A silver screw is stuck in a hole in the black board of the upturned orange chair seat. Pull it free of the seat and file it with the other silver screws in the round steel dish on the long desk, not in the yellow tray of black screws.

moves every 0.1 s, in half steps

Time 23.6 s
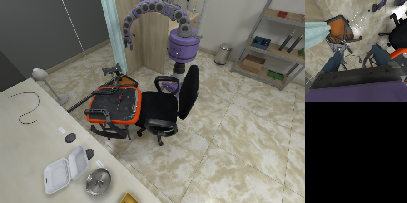C551 R432724643501600500570499429094e473617640

R502496499
B505499505
B517495518
B532491534
B543488545
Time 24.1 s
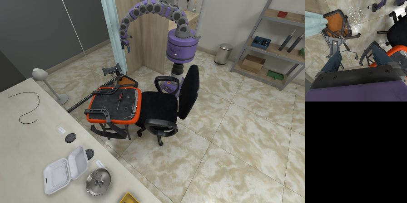C551 R423724626501600500575499434094e466618629

B548487550
B547488549
B539491541
B525494526
hold
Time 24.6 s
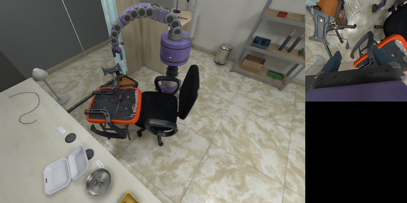C551 R408725592501600501584499445094e449617597

hold
hold
hold
hold
hold
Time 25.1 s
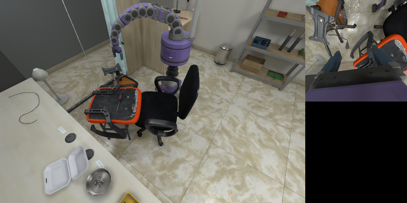C551 R408724592501600500584499445094e449617597

hold
R503498501
hold
hold
R503498501
R503508501e498516501
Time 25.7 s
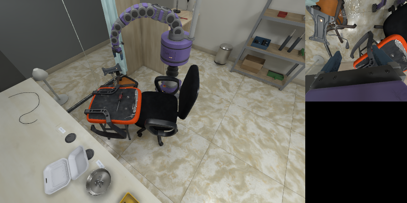C551 R408725592501600500584499445094e448618597

R503524501e498532501
R502538499e497546499
R502546499e496554500
R502548499e496556502
R503542501e498550501
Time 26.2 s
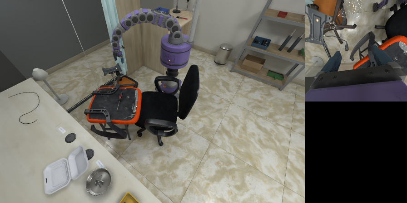C551 R408737592501600500584499445094e448629597

R503538501e498546501
R503538501e498546501
R503536501e498544501
R502526499e500536500
R502510499e501522502
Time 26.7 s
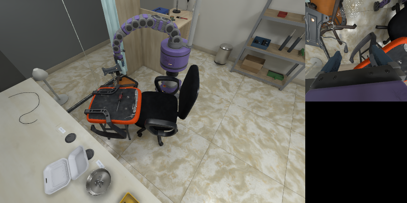C551 R408747592501600500584499445094e448639597

hold
hold
hold
hold
R507500486500512500496
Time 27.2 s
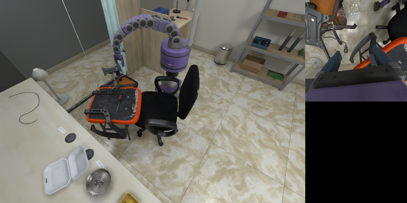C551 R408747592501600500583499444092e449640597

R513502469500528500488
R519506447500548500500
R525510429498564501490
R529514417498574501500
R531514412500580500489
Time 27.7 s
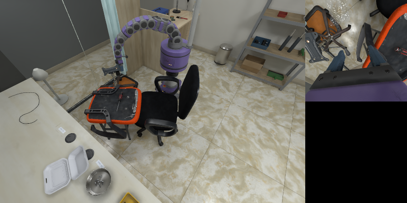C551 R414750574501600500542500409068e451641585

R533514411499582498500
R533516411499582498490
R533518411498584501500
R533518411498582501489
R533516411497582499500
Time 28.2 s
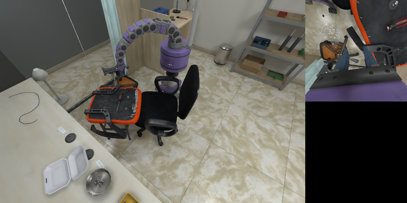C551 R422756549501600499465500406043e456645566

R530518410498582501489
R528518411500582500500
R528520411498582501494
R530522414498582501500
R532526414498584501500
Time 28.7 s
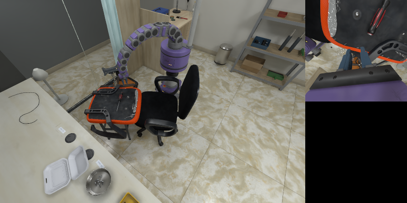C551 R430763525500600499409500458028e462653548

R532528414500584500500
R529530417498582501500
R525538425498578501500
R524540436498570501500
R515536457499554503500e518552471
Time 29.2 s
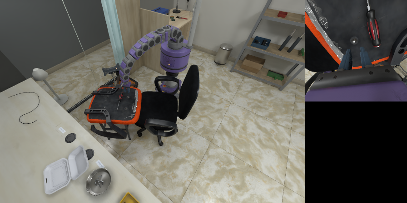C551 R437773504500600500404500528028e469666532

R509530481501536502500
R501512493499518503500
R504504498
hold
R503498501500500500500
hold
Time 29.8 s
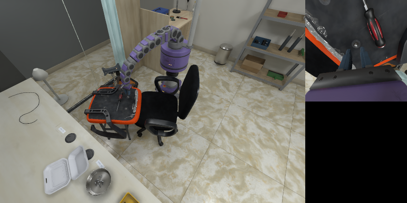C551 R437777502499600500408499540028e471671530

R501500502
R499514498499500498500
R500528496
R500538496
R498534494
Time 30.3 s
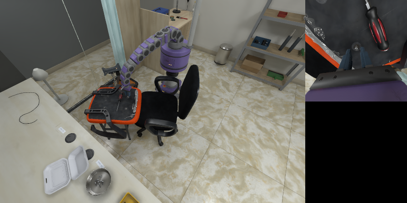C551 R437781502500600500408500540028e471678530

R502530499500500500500
R502516499
R500504500
hold
R503498501500500500472
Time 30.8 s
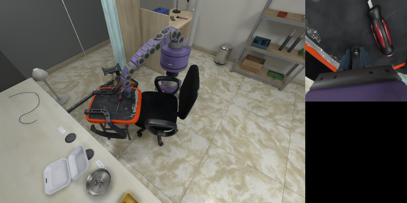C551 R437787501500600500408500540028e471685530

hold
hold
hold
hold
hold
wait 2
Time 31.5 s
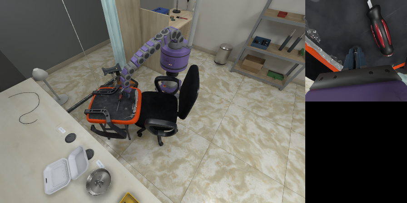C551 R436787501500600500408500540011e471685530

R504496500500476500500
R504496500500448500500
R504496500500418500500
R504496500500396500500
R504496500500386500500
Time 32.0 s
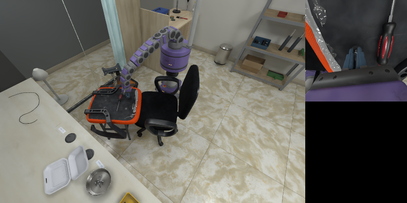C551 R436787501500600500401500484011e470685532

R504496500501384502500e492522523
R504496500501386502500
R504496500500390500500e499520513
R504494500500392500500
R504494500500394500500e499510503
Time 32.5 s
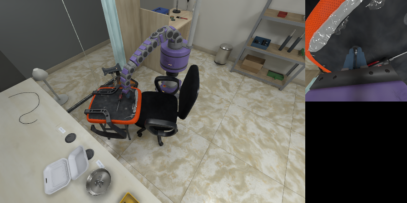C551 R436787501500600500466500406011e468687537

R504494500502394499500e502508495
R504494500502394499500e501506493
R504494500500396500500
R504494500500396500500e500508500
R503494501501394502500
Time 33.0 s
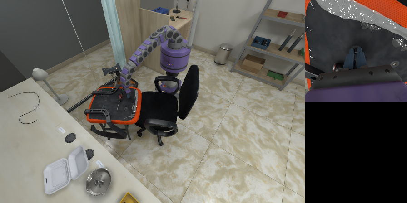C551 R436787501500600500561500421011e468687536

R504494500503394501500e503506497
R503492501502394499500
R504492498500394500500e499504498
R503492501500396500500e500504496
R504492498501396502500e501502497
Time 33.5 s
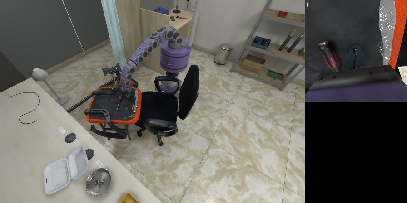C551 R436787502500600500600500499011e468687537

R504492498501396502500e503506501
R504492500500394500500e499506498
R504492500500394500500e499504498
R504492498500396500500e500504496
R504492500500396500500
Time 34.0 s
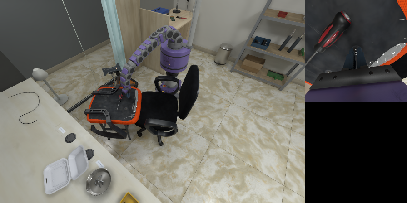C551 R436787502500600500556500583011e468687536

R506490500501394502500e501506502
R504490500501392502500e502510504
R504490500500404500500e498510501
R504490500499444498500
hold
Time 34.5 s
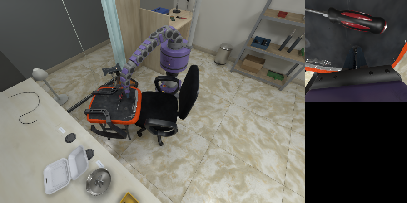C551 R436787501500600499466501594011e468687538

hold
R503496501500500500500
hold
hold
hold
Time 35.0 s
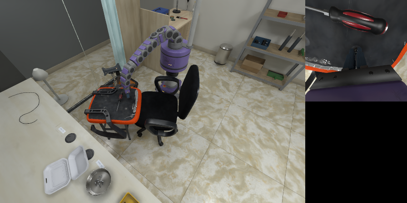C551 R436787501500600499464501593011e468688538

hold
R503496501500500500500
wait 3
R503494501502526499510e503492481
R504492500502556499500
R506492498500584500500
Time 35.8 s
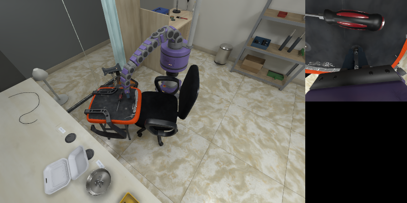C551 R437787501500600500483500599021e469685535

R500494500498606501500
R501498502500610500500
R503496501500606500500
R502494499500608500500
R499494498500612500500
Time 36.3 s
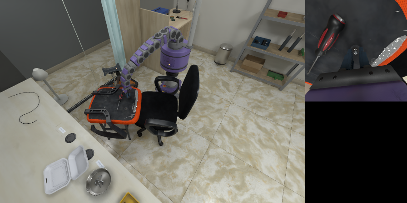C551 R437787502500600500575500566021e471683530

R500496500500618500500
R503496501500618500500
R503498501500618500500
R503498501500618500500
R501498502500614500500
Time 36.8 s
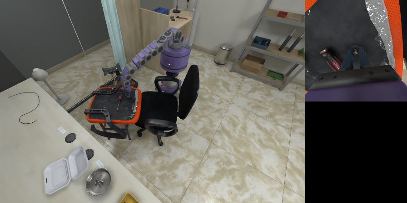C551 R437787501500600500592500461021e476686527

R500498500500610500500e508516499
R503498501500608500500e497508499
R503498501500608500500e497508499
R501496502500606500500
R501496502500606500500e498508501
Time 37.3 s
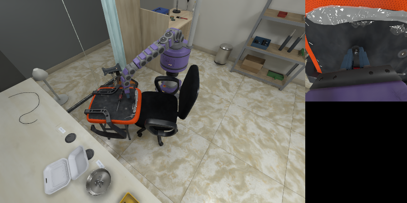C551 R437787501500600501514501401021e477688527

R503498501498606501500
R501498502497606499500e495508504
R503498501499608498500
R500496500500608500500e500506500
R502496499501606502500
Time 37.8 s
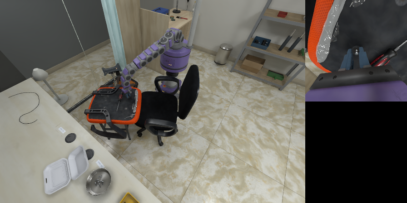C551 R437787501501600501423501436021e477688527

R501496502498608501500e498502501
R501498502498608501500e499502503
R500498500499570498479e490498506
R502498499500502500500e479492507
R501494502500442500500
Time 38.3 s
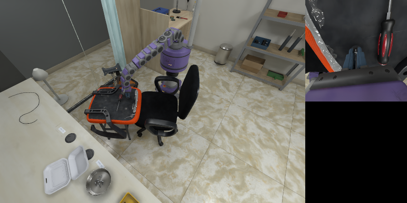C551 R436787501500600500400500501012e474686528

R503494501500404500500
R504494498500390500500
R504494500500390500500
R504494500500388500500
R504494500500386500500
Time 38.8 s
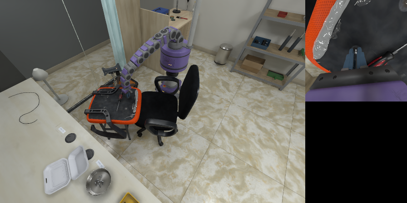C551 R436787501500600500447500415011e470684531

R504494500500382500500
R504492500500382500500
R504492500503382501500
R504492500501382502500
R504492500500384500500
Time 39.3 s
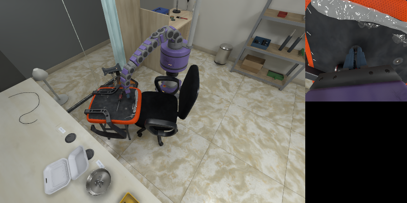C551 R436787501500600501544501410011e468686536

R504492500502388499500e502518510
R504492500500392500500e499506498
R504492500500392500500e500506500
R504492500503394501500e504504498
R503492503501394502500e500506500
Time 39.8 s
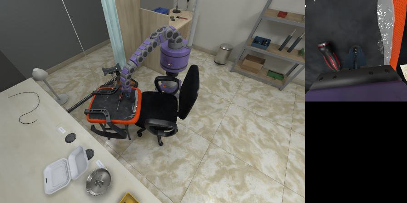C551 R436787501500600500600500504011e468687537

R504490500500394500500e499502498
R503490501502392499500e501504497
R504490500501392502500e500502496
R503490501501394502500e502504504
R503490501501392502500e499506498
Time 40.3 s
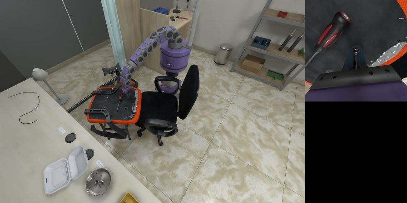C551 R436787501500600500549500587011e468687537

R503490501500392500500e499506503
R504490500500394500500e498502496
R503490501501404502500e501510502
R504490500501444502500e502512504
R503490501500482500500e500508500
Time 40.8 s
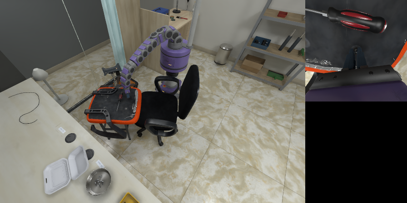C551 R436787501500600500466500594011e468688538

hold
hold
R503496501500500500500
hold
hold
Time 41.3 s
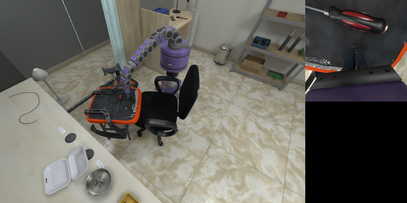C551 R436787501500600500464500593011e468688538

hold
R503494501500526500510e500494485
R503490501500554500500
R501490497500584500500
R500496500499608498500
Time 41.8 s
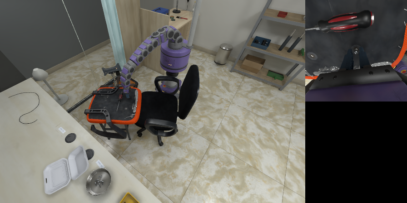C551 R437786501500600499513501599021e468684535

R503498501499618498500
R503496501500616500500
R502496499500612500500
R499496498500606500500
R500496500500606500500
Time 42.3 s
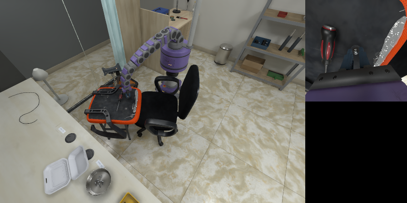C551 R437787502500600499593500537021e471683530

R501496502503612501500
R503496501502616499500
R503496501500618500500
R503498501500616500500
R502498499500610500500
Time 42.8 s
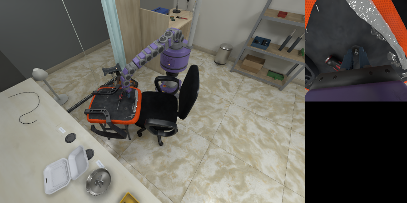C551 R437787501500600500575500434021e476686527

R502498499500608500500e504512498
R501498502500606500500
R501498502500606500500e498506501
R503498501500606500500
R503496501498606501500e497506499
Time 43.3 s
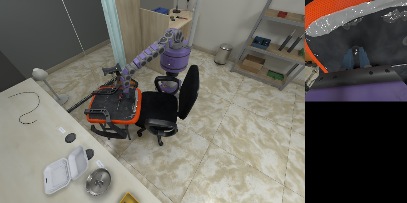C551 R437787501501600500494500400021e477688527

R501498502500608500500
R501496502500608500500e498504501
R503498501498606501500
R502496499498606501500e496504500
R501498502500608500500
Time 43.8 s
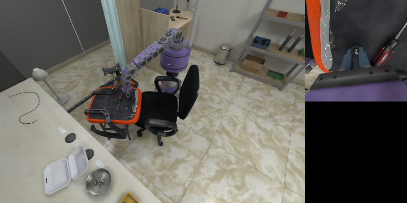C551 R437787501500600500407500462021e476687527

R501496502497608499500e501510502
R503498501500570500479e488498503
R502496499500502500500
R500494500500442500500
R504494500500404500500
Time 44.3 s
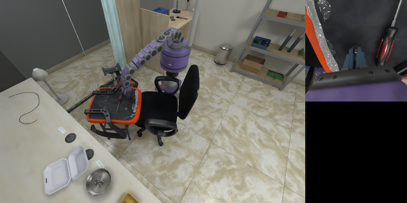C551 R436787501500600500404500474011e474686528

R504494500500388500500
R504494500500386500500e478498515
R504494500500388500500
R504494500500386500500
R504494500502382499500
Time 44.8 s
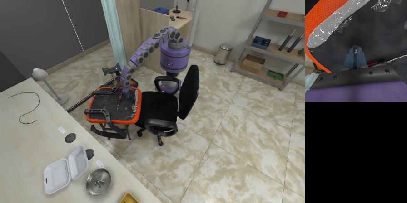C551 R436787501500600500478500403011e470684532

R504494500502380499500
R504494500500382500500
R504492500500382500500
R504492500500382500500
R504492500500386500500
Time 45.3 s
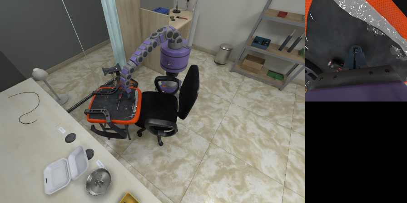C551 R436787501500600500570500429011e468687537

R504492500501390502500e501508497
R504492500501392502500e501504497
R504492500502392499500e501504497
R503492503500392500500e498506501
R504492500501392502500e500504496
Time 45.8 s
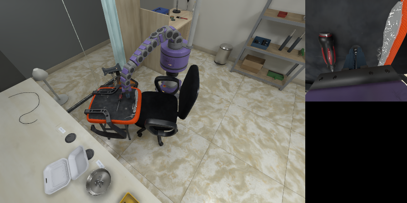C551 R436787501500600499594501533011e468687538

R503490503503392501500e502506499
R503490501503390501500e502506499
R503490501500392500500e499504498
R503490501500392500500e498500496
R503490501501392502500e501506502
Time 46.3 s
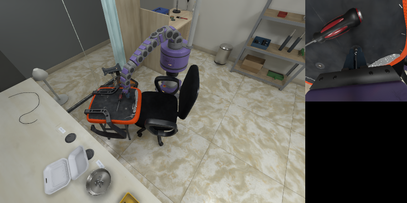C551 R436787501500600500530500595011e468687537

R503490501501392502500e501506502
R503490501500402500500e499504498
R503490501500442500500
hold
hold
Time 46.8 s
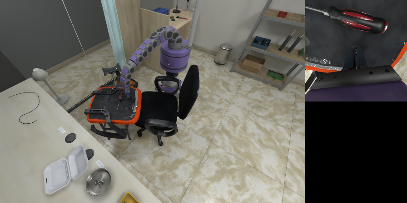C551 R436787501500600499465500594011e468687538

R503496501
hold
hold
hold
hold
R503494501500524500510e501490482
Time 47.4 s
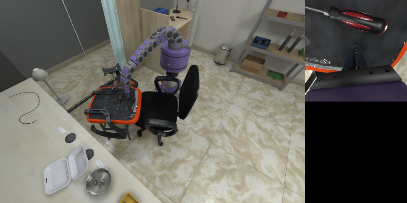C551 R436787501500600500465500594011e468688538

R502490499500554500500
R501490497500584500500
R504498500500606500500
R502498499500616500500
R500494500500618500500
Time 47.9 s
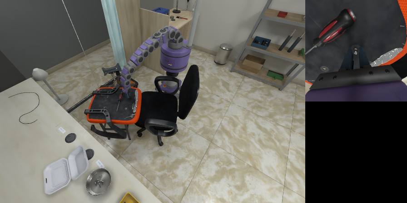C551 R437787502500600500544500590021e469683532

R500494500500612500500
R502496499500604500500
R502496499500608500500
R500496500500614500500
R501498502500616500500
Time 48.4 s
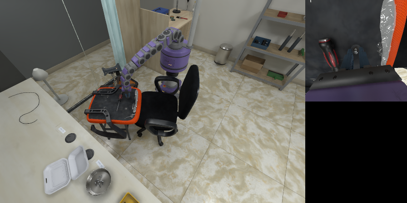C551 R436786501500600499600500494021e473684528

R503498503500616500500
R503498501500614500500
R501498502500610500500
R501498502500608500500e502512499
R503498501500608500500
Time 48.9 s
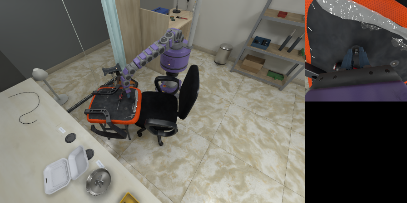C551 R436786502500600500543500410021e477687527

R501496502500606500500e497508499
R502498499500606500500e496508500
R501496502497608499500e493504503
R503498501497608499500e499508503
R503498501500606500500e500506500
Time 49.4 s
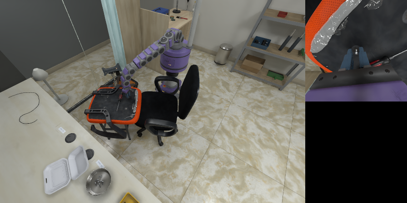C551 R437787501500600500445500416021e477687527

R502498499500606500500
R500496500500606500500e498506501
R501498502500608500500
R501496502497608499500e497504503
R503498501498570501479e494496502
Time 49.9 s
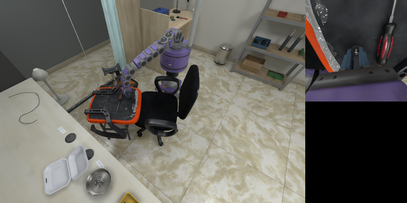C551 R437787501500600500400500499020e477688527

R502496499500504500500
R500496500500442500500
R504496500500404500500e480488508
R504496500501386502500
R503496501500380500500
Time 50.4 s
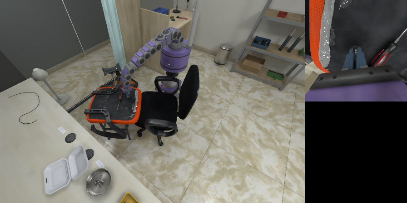C551 R436787501500600500417500444011e473684528

R504494500502380499500
R504494500502382499500
R504494500502380499500
R504494500500382500500
R504494500500382500500
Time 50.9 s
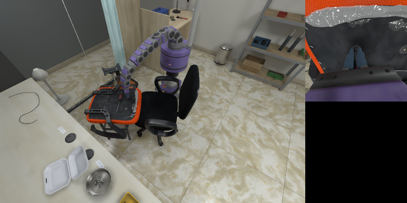C551 R436787501500600500526500404011e469684533

R504494500502380499500
R504494500502384499500
R504492500500388500500
R504492500500390500500e500510506
R504492500501392502500e502504499
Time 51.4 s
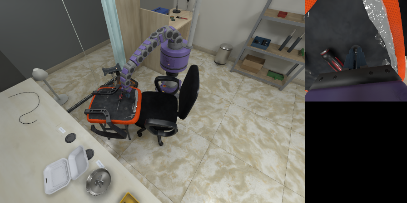C551 R436787501500600500597500478011e468687537

R504492500501392502500e502504499
R504492500500394500500e499506498
R504492500500392500500e498504496
R504490500501392502500e500504500
R503490501501392502500e500508504
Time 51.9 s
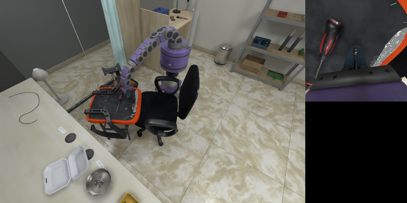C551 R436787501499600500578501563011e468687537

R503488501500390500500e498504501
R503488501500392500500e498502501
R503490501501394502500e500504500
R502494499501394502500e502516504
R502494499501408502500e501514502
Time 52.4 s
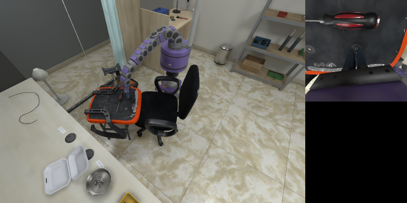C551 R437785501500600500486500599011e468686538

R501496502500450500500
hold
hold
hold
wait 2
R504494500
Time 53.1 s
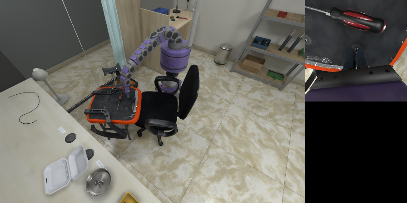C551 R437785501500600500465500594011e468687539

hold
hold
R502496499
hold
hold
Re500494485
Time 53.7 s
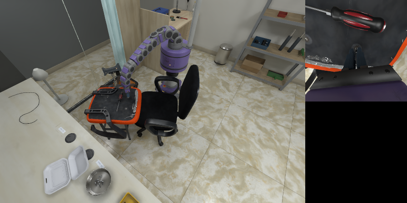C551 R437785501500600500465500594011e468686539

hold
Re502490480
Re504492477
hold
Re506498482
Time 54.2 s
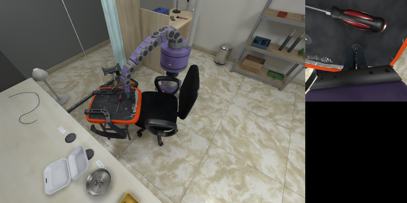C551 R437785501500600500465501594011e468682534

hold
Re509500481
hold
R503494501e511502485
R503480501e507486491
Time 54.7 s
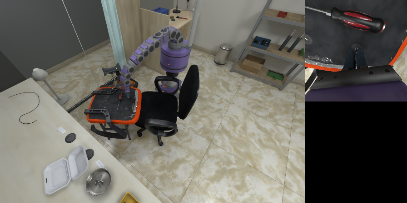C551 R437784501500600499465501594011e470680530

R504460500
R507434501
R508410499500498500500
R518398501
R522390500
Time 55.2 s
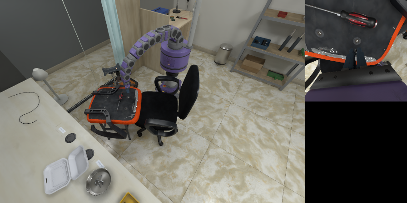C551 R439766501499600499464501593011e471660530

R530392499
R539392499
R545394499502498499500
R549398499
R553400498
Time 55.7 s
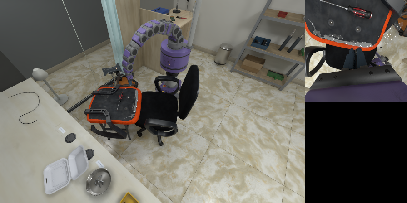C551 R449738501498600499463501593011e481631531

R560406499
R566406497501498497500
R571412499
R573414498
R578416500
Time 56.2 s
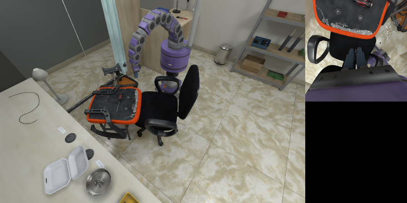C551 R467714501499600499463501593011e496608533

R582420499
R584422500501498497500
R586426499
R586430499
R591432500
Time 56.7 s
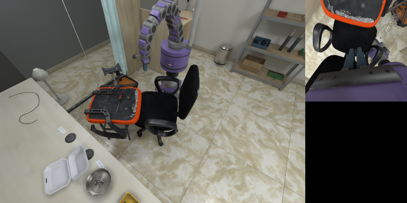C551 R490694501499600499462501592011e517590536

R593436501
R592436499502498499500
R593440501
R596444502501498497500
R598446503
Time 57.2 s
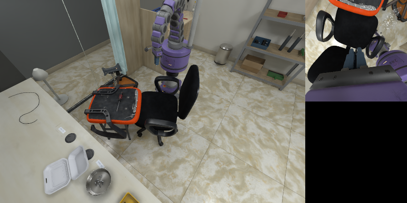C551 R515679501499600499461500592011e539578541

R600446500
R599448498
R602452501501498497500
R600454502
R602454501
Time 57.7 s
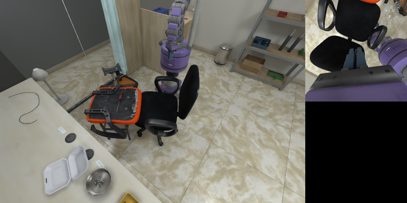C551 R542666501499600499460500592011e561570547

R604456501
R604458501e576492516
R604460501501498497500
R606464504
R605464502
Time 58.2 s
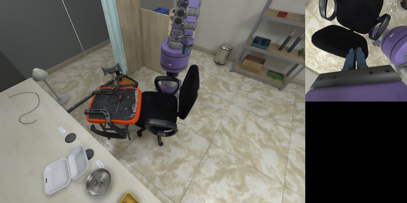C551 R570656500499600500460500591011e581567553

R607464502
R606468504502498499500
R607470502
R607470502499498498500e545498503
R607472503e539498501
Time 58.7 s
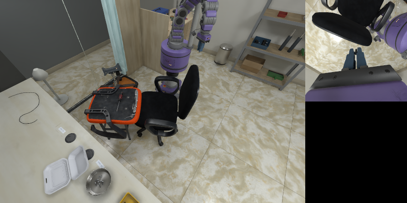C551 R599648500499600500459499591011e596567556

R609474503e536500494
R603478503
R592480503
R572484503
R547490504501498497500
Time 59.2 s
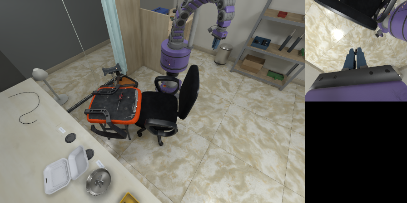C551 R623643500499600500458500591011e606568554

R523494504
hold
hold
hold
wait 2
R498498505
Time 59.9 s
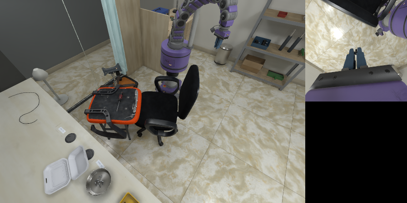C551 R628642500500600500458500591011e606568553

hold
R498496505
hold
hold
B499500500
B492500500
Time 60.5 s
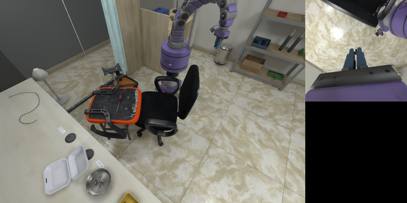C551 R627642500500600500458500591011e606568554

R500498504 B480500500
R503496507498500501500 B466500500
R503496507 B454500500
B445500500
B441500500
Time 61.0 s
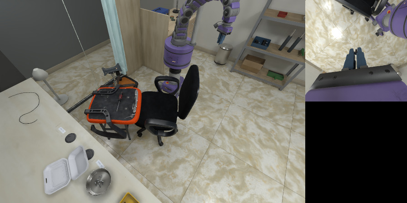C551 R640642520500600500458500591011e618568571

B441500500
B445500500
B453500501
R496498500 B463500501
B477500500
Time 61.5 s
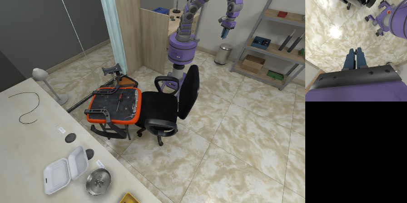C551 R655642542500600499458500591011e633568594

B492501500
B501507500
B505517500
B508529501
B511539501
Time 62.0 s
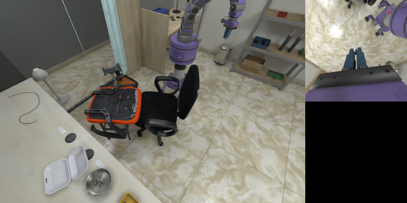C551 R660641536500600499457501590011e639568590

B513548501
B514555501
B515560502
B516562502
B516562502
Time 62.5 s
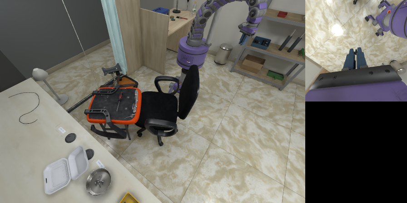C551 R684642511500600500457500590011e661569567

B516561501
B515557501
B513551501
B511543501
B509534501
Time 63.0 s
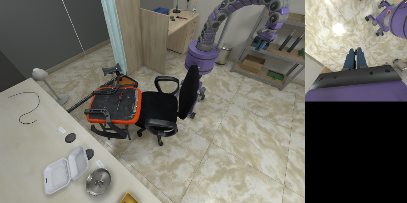C551 R704643491500600500457500590011e681568546

B506525501
B503513501
B501505499
B501503497
B502507494
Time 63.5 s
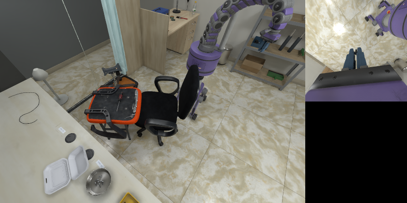C551 R706642487500600500457500590011e685567541

B504512490
B505517486
B506520483
B508523480
B509526477
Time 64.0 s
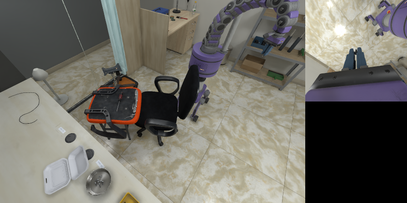C551 R707642475500600500462500592011e689569529

B511529473
B512533470
B513536467
B514540464
B515543462
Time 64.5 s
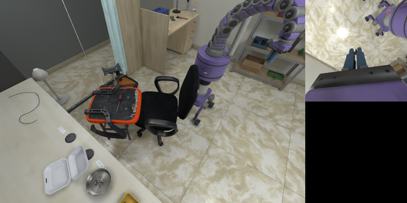C551 R703642451500600500474500597011e692568509

B517546459
B518549456
B519552454
B520555451
B521557449
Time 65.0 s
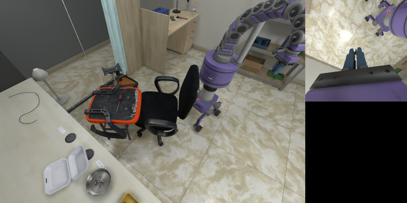C551 R695642422500600500490500599011e693568479

B522559447
B523560446
B524563443
B524564442
B525566441
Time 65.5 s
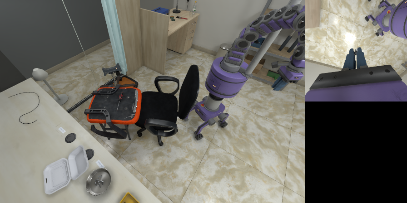C551 R676642386500600500511500599011e687568442

B526566441
B527569438
B526569438
B526569438
B527569438
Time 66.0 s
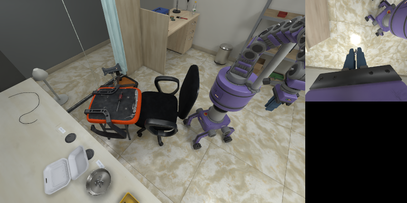C551 R645642349500600500536500593011e671568404

B527570437
B527570437
B527570437
B526569438
B526569438
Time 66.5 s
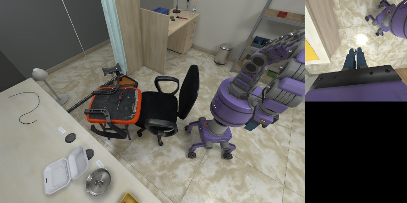C551 R611642325500600500555500583011e646568370

B526568439
B526567440
B525565441
B525564442
B524563443
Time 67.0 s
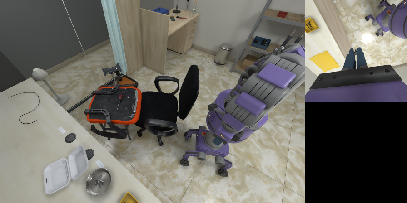C551 R566642307500600500574500567011e615568344

B523561445
B522559447
B521557449
B521555451
B520552453
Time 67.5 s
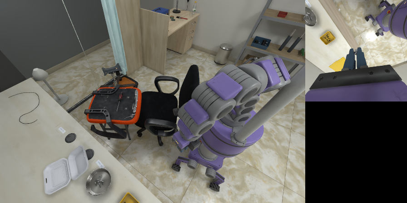C551 R529642300500600500586500551011e584568328

B518549456
B517547458
B516544461
B514541464
B513537467
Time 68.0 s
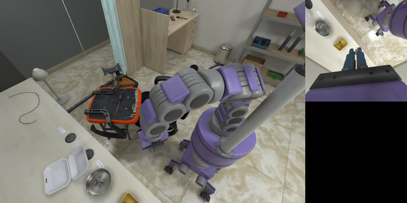C551 R503642301500600500592500538011e558568319

B512534470
B511530473
B509527475
B508524479
B507520483
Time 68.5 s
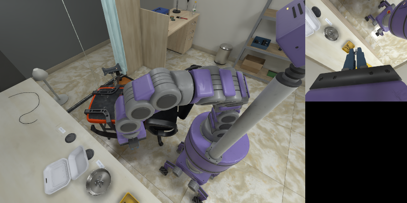C551 R482642303500600500596500528011e541568316

B505516486
B504512489
B503508493
B501504496
hold
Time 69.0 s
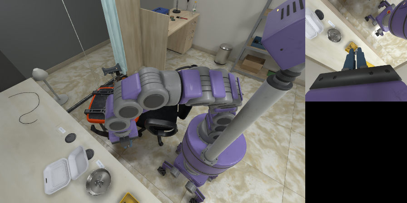C551 R477642305500600500597500525011e534568316

hold
hold
hold
hold
R490508496
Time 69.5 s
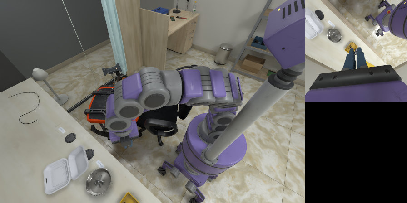C551 R477642305500600500597500525011e534568316

R477522492499500503500
R458540487498500505500
R443550482499500507500
R433560480497500510500
R429568479496500510500
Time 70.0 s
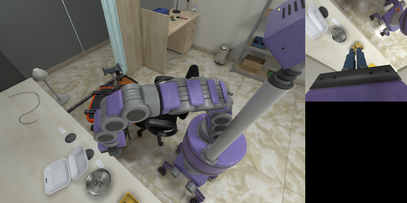C551 R462656300496600499597504526011e522577315

R432568482496500510500
R432572482496500512500
R437572483496500512500
R439576482497500510500
R437576483498500512500
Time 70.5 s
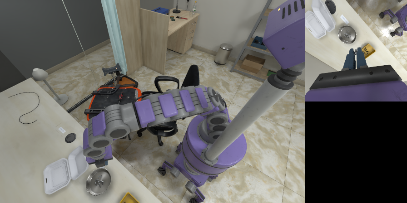C551 R445675296490599498596510526011e505593315

R441580483496502512500
R446580485496502510500
R449582486496500510500
R452586487496500510500
R457588490496500512500
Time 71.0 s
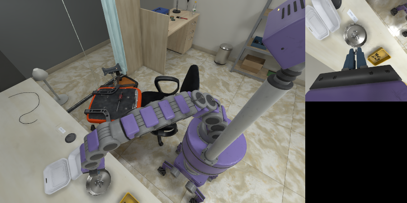C551 R430699292483598495595518525011e492614316

R464592491498500512500
R468588491498500512500
R477588492496500510500
R486582497496500510500
R493560499
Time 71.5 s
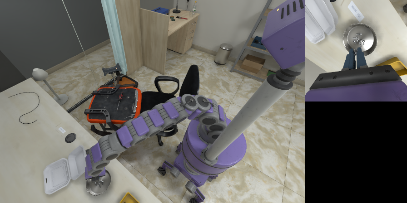C551 R422727290475597493594526524011e485634317

R496536500500500506500
R500516500
R504504500
hold
hold
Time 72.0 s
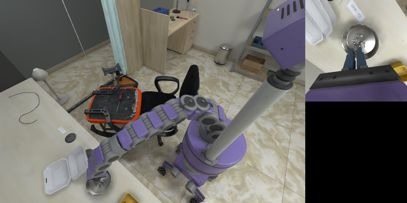C551 R421731290473596493593528524011e485638316

R509518507
R517540515
R518552518
R518550517
R510540509
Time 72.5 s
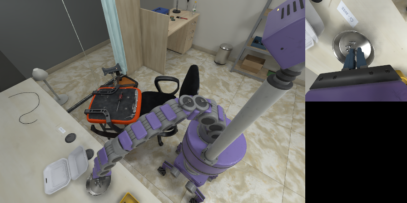C551 R424742293474596493593527524011e484644318

R506528504
R503518503
R503510501
hold
hold
R503496501
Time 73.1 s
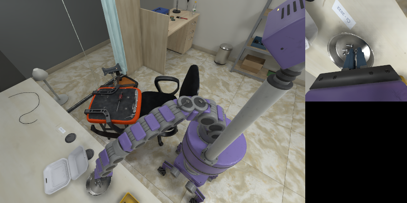C551 R425748294473596493593528524011e484648318

hold
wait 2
R503496501498500501512
hold
R502496499500500500500
hold
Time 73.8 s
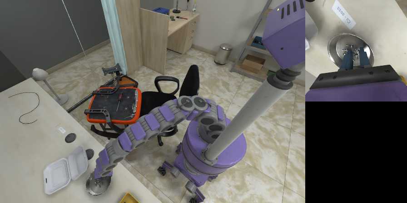C551 R425748294473596493593528524023e484648318

R506488500
R510472503
R517448504500500500505e513456490
R524422505
R529406503500500500532
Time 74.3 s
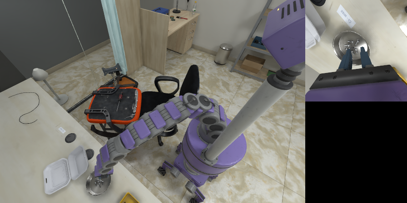C551 R428735295473596493593528524032e488638317

R528400504
R528406506501500497540
R528420504501498497534
R520442501
R510470498
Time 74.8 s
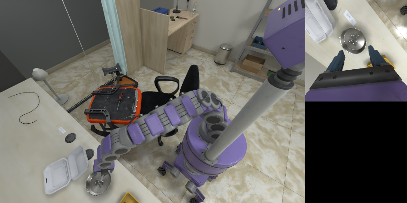C551 R434715296473596493593528524077e498620313

R506492500
hold
hold
hold
hold
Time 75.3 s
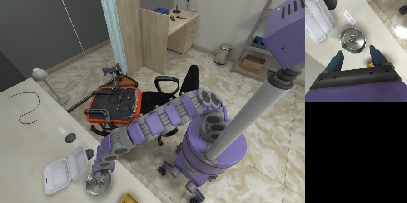C551 R434715296473596493593528525080e498619313

hold
hold
hold
hold
hold
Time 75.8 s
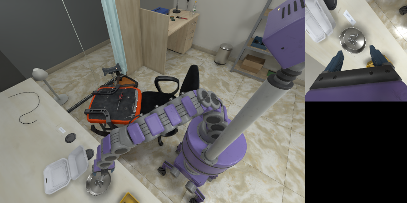C551 R434715296473596493593528525080e498619313

done
